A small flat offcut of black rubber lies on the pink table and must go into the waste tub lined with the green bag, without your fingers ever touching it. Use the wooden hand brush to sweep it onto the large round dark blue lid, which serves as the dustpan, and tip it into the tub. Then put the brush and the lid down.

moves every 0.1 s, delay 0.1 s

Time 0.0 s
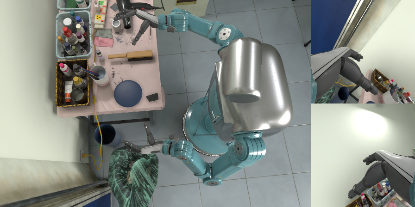C575 R466721387419529449442460571096t515488623i521606624m504606625e527777437 L473768288437522574575491566096t515512623i521394624m504394625e562812243

hold
R496506499504497501500t500506501i500494501m500494500 L498506503503501496500t500494501i500506501m500506500
R490516498510492502500t500511501i500489501m500488500 L494516507507501491500t500489501i500511501m500512500
R488528497515487503500t500511501i500488501m500488500 L492526511511502485500t500489501i500512501m500512500
R490538495520483504500t500512500i500488500m500488500 L492533513514503480500t500488500i500512500m500512500
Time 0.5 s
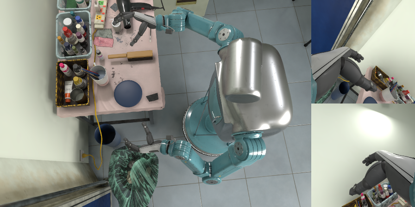C575 R463726386422533446437452561086t515496624i521597626m504598625e530779439 L472773291440523577574480564086t515504624i521403626m504402625e562812245

R494543492522482505500t500512500i500489500m500488500e544501530 L493537514516503477500t500488500i500511500m500512500
R496543491522481505500t500504500i500501500m500497500 L493538515516503477500t500488500i500511500m500512500
R495543490523480505500t500506500i500497500m500498500 L492538516516503477500t500488500i500511500m500512500
R493542490523480505500t500502500m500497500 L491538516516503477500t500489500i500511500m500512500e493497503
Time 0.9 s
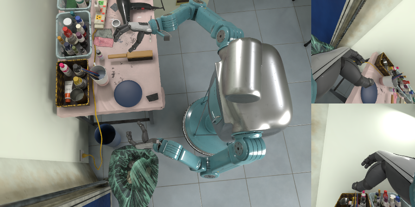C575 R461745382436547440429434524067t515506624i521589626m504588625e548780451 L469789297452522585564443551058t515490624i521417626m504417625e560814252

R492542490522481505500t500504500i500497500m500495500 L491539516516503477500t500490500i500507500m500507500e492495496
R492542490522481504500t500503500i500496500m500495500 L491539514516503477500t500498500i500506500m500505500e491496499
R493538492521482504500t500506500m500499500e491469507 L492535514515503480500t500497500m500503500e491496498
R493531494518485504500t500513499i500492499m500497499e488476502 L494529512513503483500t500501500i500502500m500501500e491496499
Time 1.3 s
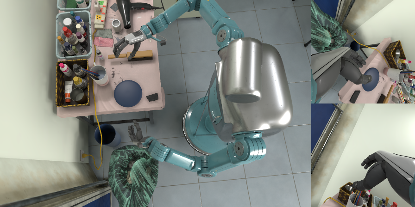C575 R458764378449564442433429481058t515511624i521584626m504583625e552767458 L466805304462515591541415531039t515481625i521427626m504427625e557812253

R494527494515487504500t500501500i500499500m500499500e486482499 L495526509511502484500t500494499i500504499m500502499e492496501
R494527494515488503500t500496500 L494526510510502485500t500499500i500501500m500501500e490495500
R494529494516487503500 L494527511510502485500t500494499i500504499m500502499e489494501
R495530492517486503500e484518487 L494527510511502485500t500500501i500499500m500500501e488494502
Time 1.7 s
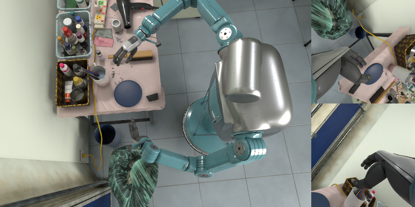C575 R455777377456574450442434453053t515513624i521582626m504582625e546759458 L463816309469508595521403515034t515478624i521430625m504429625e553810253

R494534491519484504500e482522484 L495524510510502486500e488493501
R493539490521482505500 L496520508508502488500t500501500e489494502
R492541489522481505500 L497513505505501492500e493497503
R492542489523481505500
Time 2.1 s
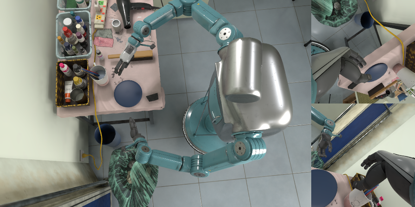C575 R452793373463585462461449423056t515511624i521582626m504582625e538767451 L461826313472500596501400501033t515477625i521429625m504428626e548808254

R493535491520484504500
R496526494515489503500
R498515497508494502500
R499506499503497501500
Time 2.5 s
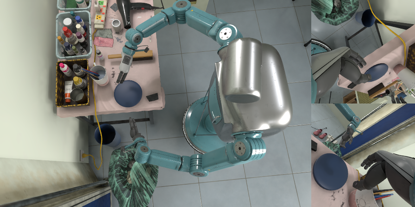C575 R450807370464591478482470406056t515511624i521582626m504582625e529772442 L461826314472500596500400500033t515477624i521429625m504428626e547808254

hold
hold
hold
hold
R499504500e501510498 L500505500e500504502
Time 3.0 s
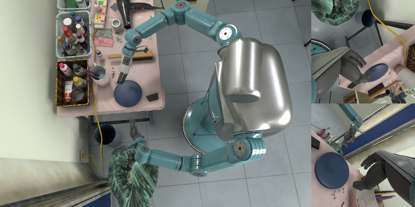C575 R450807370465591478483471406056t515511624i521582626m504582625e528772442 L461826313472500596500400500033t515477624i521429625m504428626e547808254

R499513500e501528494 L500513500e500514505
R499523500e501541493 L500521500500500499500e500524507
R499526500e501544493 L499524500e500528506
R500522500e501540494 L500522500e500528505
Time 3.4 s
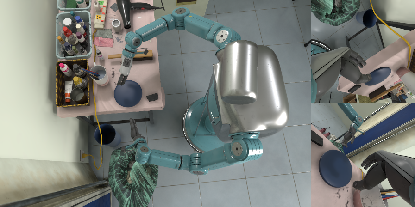C575 R449814370465591478483471406056t515511624i521582626m504582625e529782440 L461833313472501596499400500033t515477624i521429625m504428626e547813256

R501516501e500535496 L500517500e500527504
R501508500e499526496 L500509501500500501500e500520505
Re500514496 L500501501e500509504
hold
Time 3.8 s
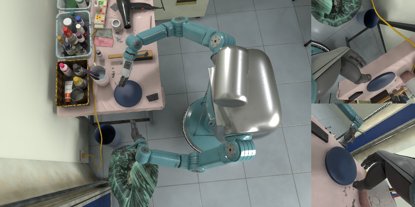C575 R449820370465591478483471406056t515511624i521582626m504582625e529797438 L461839313472500596500400500033t515477624i521429625m504428626e547824258

hold
hold
hold
R503511501500501500500
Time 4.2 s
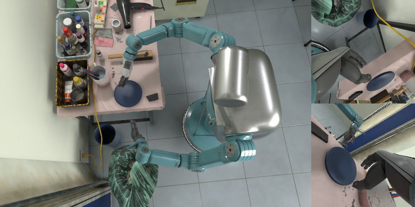C575 R450820370465591478483471406056t515511624i521582626m504582625e529798437 L461839313472500596500400500033t515477624i521429625m504428626e547824258

R505523502 Lt500498500i500502500m500504499
R505528502 L499500506i500501500m500502499e498498498
R503525500 L498499512t500492499i500505499m500503499e496497495
R502517492 L497499514t500499500i500500501m499500500e495496494
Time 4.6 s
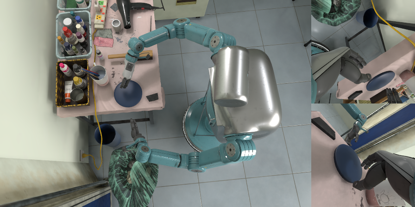C575 R451829371464591478482471406056t515511624i521582626m504582625e532801437 L461838315472500596500400500030t515476624i521431625m504431625e547824258

R502510485 L498500515t500494499i500504500m500502500e494496495
R502503480 L498499515501500500500t500502501i500500501m500501501e494495495
R502502478 L498499514e494495496
R501501477 L497499514i500499500e494496498
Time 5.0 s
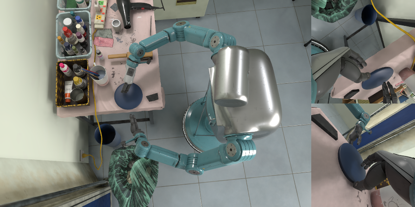C575 R452832364464591479482471406056t514511624i521582626m504582625e532803434 L460838322472500596500400500025t515472624i521433626m504432625e544822256

R502501477t502501500 L498499513e494497501
R502501479 L499500508e497499501
R502499482 Le499499500
R502488492500500500500
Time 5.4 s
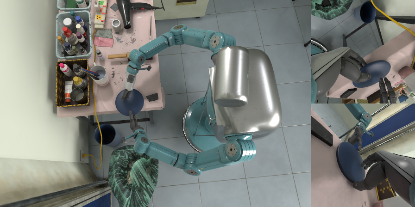C575 R453832355464591479482471406056t514511624i521582626m504582625e529805430 L460838326472500596500400500027t515474625i521433625m504432626e542821256

R502475505501499500500t502501501
R506470523503498501500t500501500
R511472537504496502500 L500500500
R515476544505495502500t499500500
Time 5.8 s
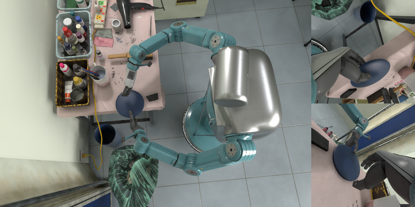C575 R455822360464591481484474405055t516512625i521582626m504582625e528802433 L460838326472500596500400500027t515474625i521433625m504432626e542821256

R516481547506495501500
R516488549507494501500
R516494550508494502500
R516498550508494502500
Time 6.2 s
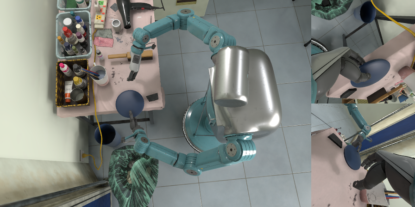C575 R462815381463592486493482402055t515512625i521582626m504582625e536793446 L460838326472500596500400500027t515474625i521433625m504432626e542821256

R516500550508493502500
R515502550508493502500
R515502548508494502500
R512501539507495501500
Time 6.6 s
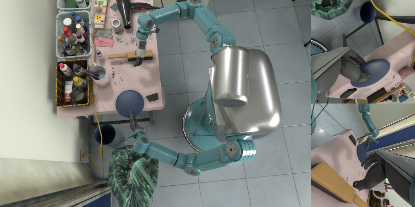C575 R469815402460592493503494400055t515512625i521582626m504582625e547783456 L460838326472500596500400500027t515474625i521433625m504432626e542821256

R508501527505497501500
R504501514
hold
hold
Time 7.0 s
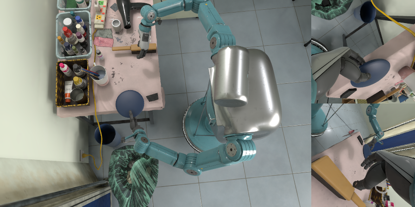C575 R472815412459591497507500400055t515512625i521582626m504582625e553776461 L460838326472500596500400500027t515474625i521433625m504432626e542821256

hold
R500500500
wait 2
R506500512 L503499502
R511501524e517470510 L506499503t500496500i500503500m500504500e503501495
R512504528500501500500 L506499503t500494500i500505500m500506500e502500494
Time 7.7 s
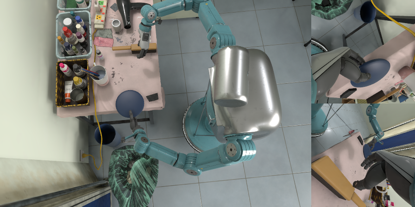C575 R473816414459591497506500400055t515512625i521582626m504582625e555774462 L460838326472500596500400500027t515474625i521433625m504432626e542821256

R507509524t500502500i500498500m500498500 Lt500494500i500505500m500506500
R499515515t500504500 Lt500495500i500505500m500506500
R493520506t500502500m500498500 Lt500495500i500505500m500506500
R491521500t500506500i500494500m500493500 L499500500t500495500i500505500m500506500
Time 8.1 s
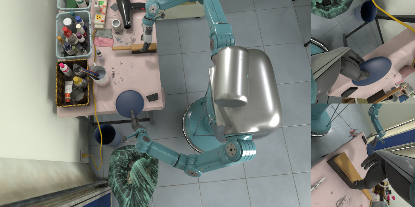C575 R476819424459591498505500400053t515513625i521581626m504581625e559765464 L461837327472500596500400500015t515468625i521438625m504439626e543821254

R492519498t500510500i500489500m500489500 Lt500500499i500506500m500506500
R495511499t500505499i500497499m500498499 Li500506500m500502499
Rt500500499i500498500m500499500 Lt500496499i500501499m500503498
R500500500t500500499i500498500m500499500 Lt501487497i500503498m500503498
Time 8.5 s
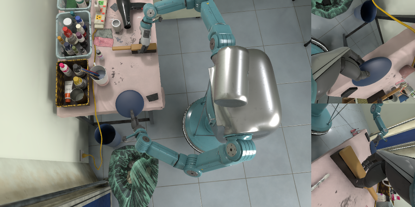C575 R473827424459591497506500400037t515521625i521573626m504573625e557775462 L461838327472500596500400500010t515468625i521444626m504444627e542821254

Rt500508499i500492499m500495500 Lt501480495i499507497m500505498
Rt501515498i500489498m500494499 Lt502478493i499511496m501507497
Rt501518496i500488497m500494498 Lt502480493i499512495m501509496
hold
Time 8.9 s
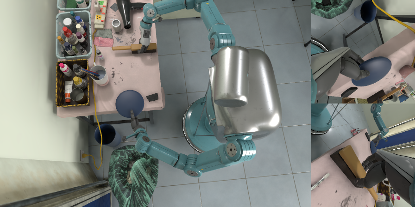C575 R473827424459591498505500400034t515522624i521571625m504571625e556775462 L461837327472500596500400500007t515465625i521443626m504443626e542821254

Rt501517496i499488497m500493498
hold
hold
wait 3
R503492491 L502497488499499502500
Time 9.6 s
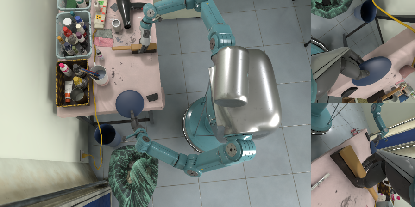C575 R473827424459591498505500400033t515523624i521570625m504571625e557775462 L461837327472500596500400500006t515465625i521443625m504443626e542821254

R506484481 L504493475499499503500
R509484468500501500500 L508493463500500502500
R511490458500502500500 L511496455
R513496453500503499500 L513498450
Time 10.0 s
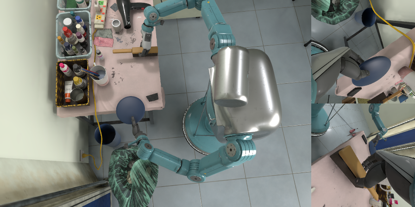C575 R475822414459591498504500400033t515523624i521570625m504571625e557772462 L464835315471500596503400501006t516465625i521443625m504443626e546821248

R514499452500503499500 L516499451
R514500452500503500500 L527504462500498501500
R514501452499503500500 L540508476500496501500
R514500452499503500500 L548511492501495500500
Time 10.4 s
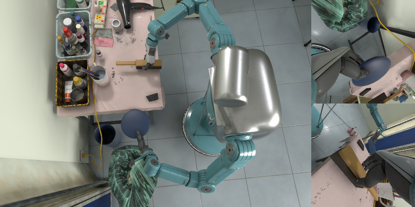C575 R481821393460592501500501400033t515523624i521570625m504571625e554777461 L473836297469500595503400501006t516465625i521443625m504443626e557820235

R514500453500503499500 L548512504501495500500
R513501453500503499500 L540510508500496500500
R512501456499503500500 L529507506500497500500
R510500465499502500500 L515504503
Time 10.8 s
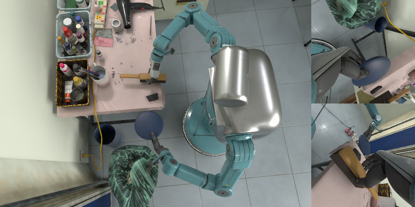C575 R487822370461592502495500400033t515523624i521570625m504571625e544793450 L492841297462500592503400501006t516465625i521443625m504443626e581823230

R507500475500501500500
R504500487500501500500
hold
R500500500
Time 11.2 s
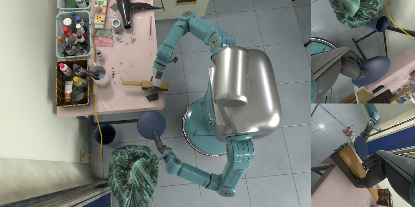C575 R489822364461592503493500400033t515523624i521570625m504571625e540797446 L493841297462499592503400501006t516465625i521443625m504443626e582823230

hold
R500501500 L500500501
R500508498500499499500 L500499504
R500514494 L500499506501500500500
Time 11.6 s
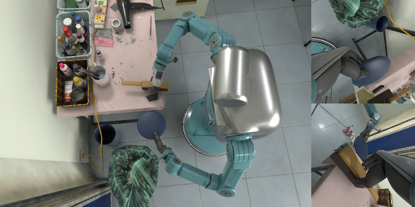C575 R489823364461592503493500400033t515523624i521570625m504571625e540798446 L493841298462499592503400501006t516465625i521443625m504443626e582823230

R500511488500499499500 L500499507
R500504482 L500499507
R499500479
R499500478 L499499501500500501500
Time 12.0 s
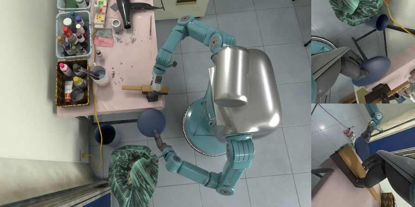C575 R489827358462592502495500400033t515523624i521570625m504571625e539802442 L494841301462499592503400500006t516465625i521443625m504443626e581823232

R499500478 L500499500
R499499478
R499499479 L500500500
R499499479
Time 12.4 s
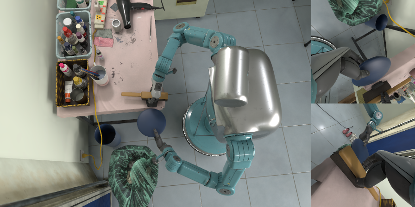C575 R488827348462592503495501400033t515523624i521570625m504571625e533806433 L493840301462498592504400500006t516465625i521443625m504443626e581824232

R499500478
R499500478
R499499479
R499499479499500500500
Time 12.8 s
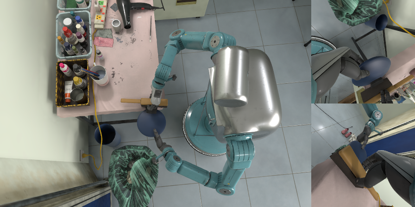C575 R488827339462592503495501400033t515523624i521570625m504571625e528809424 L493840301462498592504400500006t516465625i521443625m504443626e581824232

R499499480
R500500483
R500500490
hold
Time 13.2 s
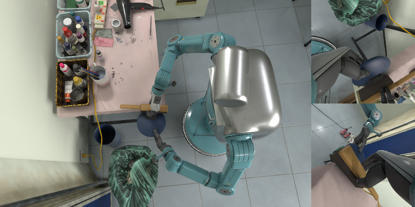C575 R487826331462592502495500400033t515523624i521570625m504571625e525811416 L493840301462498592504400500006t516465625i521443625m504444626e581824232

hold
hold
R500495512 L502502487501498500500
R500490525 L504504473501496500500
R500489534 L503507463501495500500
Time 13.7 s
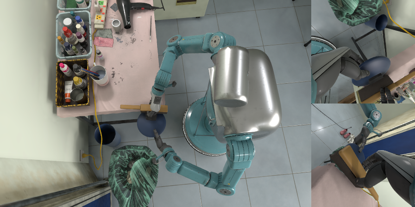C575 R487826333462592502495500400033t515523624i521570625m504571625e525810417 L493841299461498592504400499006t516465625i521443625m504444626e582823231

R498491537500499500500 L500510459500495500500
R495494539 L495513455499494500500
R493496539501498500500e516487531 L491516453499492499500
R491498539 L488518452498492499500
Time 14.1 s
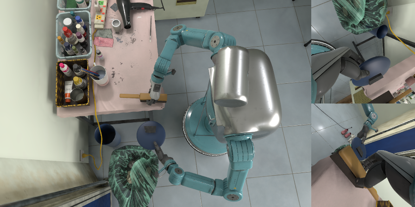C575 R486822348462592501495499400033t515523624i521570625m504571625e530805431 L493845281454498589504400500006t516465625i521443625m504444626e588819225

R490499538500499500500 L486519453498492498500t500480493m500508497
R490500538500499500500 L485519454497492498500
R490500539500498500500 L486519454497491498500
R490500539 L486519454497491498500
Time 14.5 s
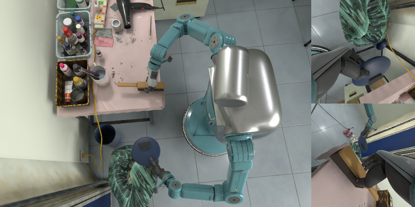C575 R483821365461592500498500400033t515523624i521570625m504571625e538798444 L487853261444502583501400503006t515465625i521443625m504443626e587817223

R490499538501498500500 L485519454497491498500
R490500538501498500500 L486521454496492497500
R490500539 L487522456495493496500
R490500539500499500500 L490523461492495493500
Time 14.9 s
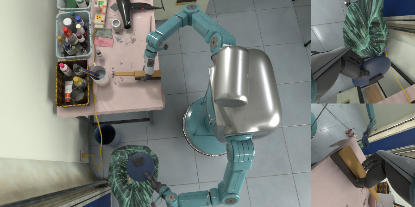C575 R478821381461592500501500400033t515523624i521570625m504571625e545790453 L480862240434507575497400508006t515465625i521443625m504444626e581816222

R490500538500498500500 L494525467489497489500
R490500538500498500500 L495523475487498488500
R490499538 L496519483487499488500
R491500539501498500500 L496515490488499488500
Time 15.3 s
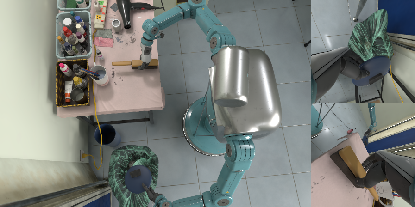C575 R474821398461592498503499400033t515523624i521570625m504571625e550783457 L476873226433527569484404522006t515465625i521443625m504444626e571814220

R491500538 L495512494489500489500
R492500532500499500500 L494509497489500489500
R493500525500499500500 L494506500489500489500
R496499515 L493500503489500489500
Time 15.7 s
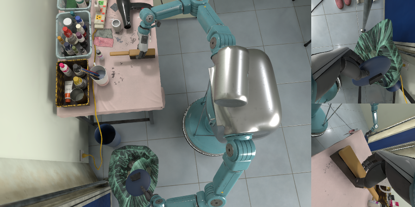C575 R471821414461592497505499400033t515523624i521570625m504571625e552781459 L475879222439549562468413537006t515465625i521443625m504444626e564812220

L491494505490500489500
Rt501518496i500489498m500494499 L491489506490500490500
L492489507491500492500
L495493505495500495500
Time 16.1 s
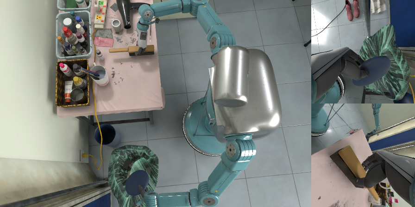C575 R470821418461592497506500400033t515523624i521570625m504571625e552780459 L472878224448567553455426550006t515465625i521443625m504444626e555810222

hold
hold
hold
hold
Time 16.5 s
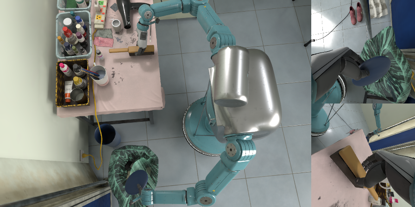C575 R470821417461592498506500400033t515523624i521571626m504571626e552780459 L470877225451572550452430553006t515465625i521443625m504444626e553809223

R500500500
hold
R500503500 L500495506502501501500
R501508501 L499487516505503504500
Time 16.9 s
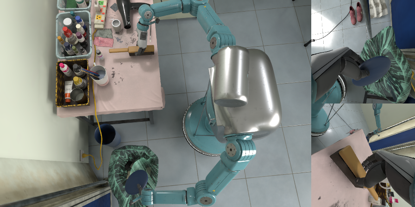C575 R470821418461592498506500400033t515523624i521571626m504571626e552780459 L470877225451572550452430553006t515465625i521443625m504444626e553809223

R502512501 L497480526509505506500
R502512501 L496474535512507507500
R501509500t500509498i500494499m500497499 L495470540514508509500e508501497
R500504500t500499500i500499500m500499500 L496470541514508509500e508502498
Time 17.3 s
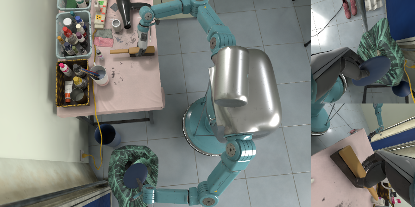C575 R470825418461592498506500400033t515523624i521571626m504571626e552782459 L469868236450561561461421548006t515465625i521443625m504444626e556810222

Ri500501500m500501500 L495469541514508509500e505504501
Rt500499500i500502500m500502500 L495470541514508509500e502505504
Rt500499500i500503500m500503500 L494470541514508509500
Rt500498500i500503500m500503500 L495470542515508509500
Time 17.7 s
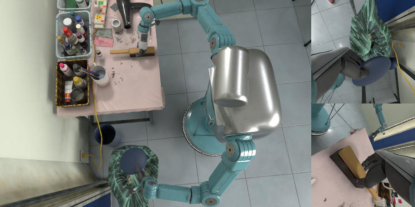C575 R470826418461592498506500400037t515520624i521573626m504573626e553782459 L467853256452538579479407532006t515465625i521443625m504444626e558812223

Rt500491500i500508500m500508500 L495470541515508509500
Ri500509500m500509500 L495471542514508509500
R502494500t500497500i500503499m500503499 L494473543513508509500
R507483501t500495500i500505499m500505499 L493476546512507507500
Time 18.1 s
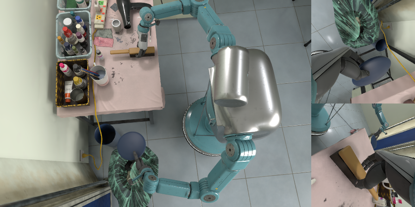C575 R470826418461592498506500400051t515514624i521580626m504580626e552782459 L466841273458517589493401515006t515465625i521443625m504444626e557815226

R510474503t500491500i500508500m500508500 L493482549509507506500
R511469505 L493488551507506505500
R511466509500500499500i500505500 L493494550505505503500i500511496m501508496
R512463513e511456509 L494499548502504501500
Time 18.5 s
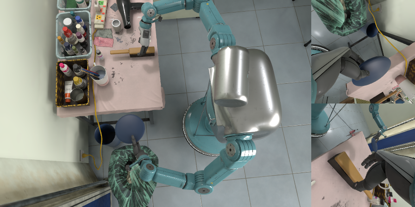C575 R474817419461592498506500400066t515506624i521587626m504588626e556774462 L463832294466500594502400501006t515465625i521443625m504444626e551818235

R511462514 L494503547500504500500
R509467513e510440502 L493504549500503500500e491500515
R506477510e507463499 L494506547500503500500e484502527
R502488506e505485499 L495507537500503500500e488503528
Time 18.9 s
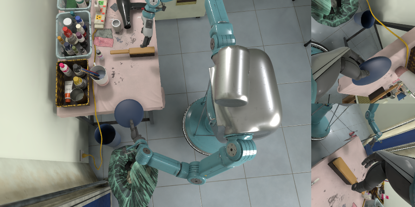C575 R479800425462592498506500400070t515504624i521589625m504589626e561749464 L461833317472498596504400499007t515465625i522444625m505443626e543819249

R501497503 L496507526500502500500
L498510513
L499510505t501487496i499507498m500506498
L500507501t500497499i500502499m500501499
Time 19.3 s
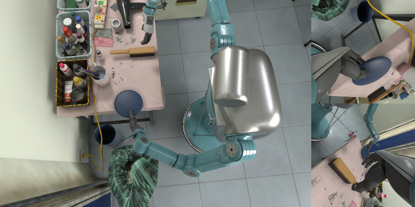C575 R479798426462592498506500400070t515504624i521589625m504589626e562748464 L460836327475498597504400499007t515465625i522444625m505443626e541819255

Lt500501500i500499500m500499500
Lt499501500i500499500m500498500
Lt499502500i500498500m500498500
Lt500502500i500498500m500497500
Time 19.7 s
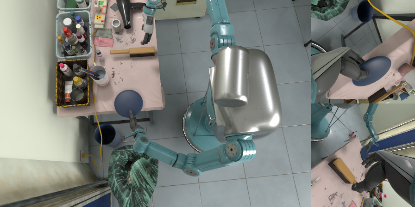C575 R479798426462592498506500400070t515504624i521589625m504589626e562748464 L460837327475498597503400499011t516467625i522442626m505441627e541820255

Lt500506499i500493499m500493499
Li499492499m500492499
Li499495500m500495499
hold
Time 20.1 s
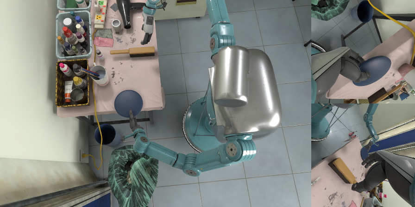C575 R479798426462592498506500400070t515504624i521589625m504589626e562748464 L460837327475498597504400499023t515472624i522435625m505434625e541820255

hold
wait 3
L504500489
L507499477
L507499470500501500500
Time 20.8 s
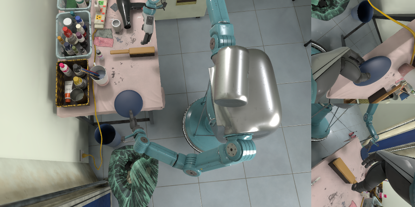C575 R479798426462592498506500400070t515504624i521589625m504589626e561748464 L461837324475498597503400499024t515473624i521434625m505434625e543820252

L504496472500502499500
L497490485499504498500
L491485499499506497500
L490489512499505497500
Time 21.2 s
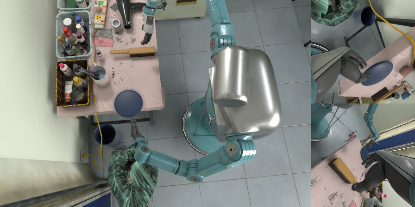C575 R479798426462592498506500400070t515504624i521589625m504589626e562748464 L461835315478499597502400500024t515473624i521434625m505434625e543819248

L493495519
L496499522500501500500
L496500522
L496500520e492497507
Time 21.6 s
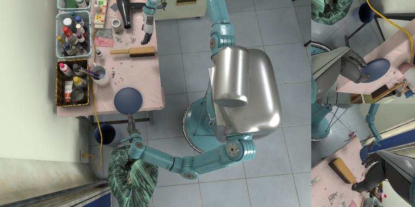C575 R479798426462592498506500400070t515504624i521589625m504589626e561748464 L459832322482500598500400500024t515473624i521434625m505434625e536816252

L497499516t500503500i500496500m500497500e493495500
L500496498t500509500i500490500m500491500e498496490
L504491478t500514500i500485500m500486500e505497482
L507482464t500515500i500485500m500485500e509497474
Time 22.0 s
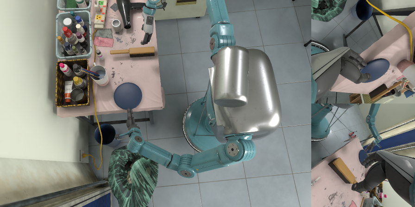C575 R479798426462592498506500400070t515504624i521589625m504589626e561748464 L458832327482500598500400500031t515476624i521430625m505430625e534814253

L508475459i500491500
L508470460
L507467465
L505471473
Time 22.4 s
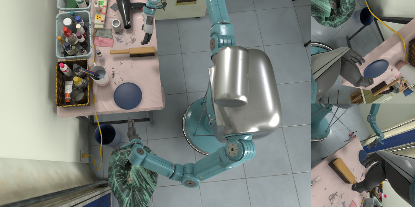C575 R479798426462592498506500400070t515504624i521589625m504589626e562748464 L461822311482500598500400500059t515490624i521416625m504416625e537812241

L503479481
L502489490
hold
hold
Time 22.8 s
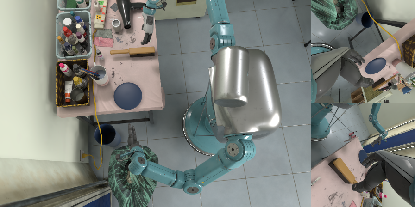C575 R479798426462592498506500400070t515504624i521589625m504589626e561748464 L462812302482500598500400500060t515491624i521416625m504416625e538809235

hold
hold
hold
hold
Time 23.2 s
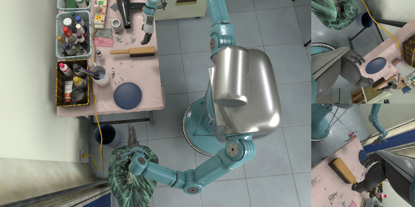C575 R479798426462592498506500400070t515504624i521589625m504589626e561748464 L462812302482500598500400500060t515491624i521416625m504416625e538809235

hold
hold
hold
hold
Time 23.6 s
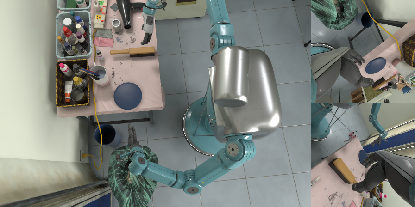C575 R479798426462592498506500400070t515504624i521589625m504589626e561748464 L462812302483500598500400500060t515491624i521416625m504416625e538809235

done
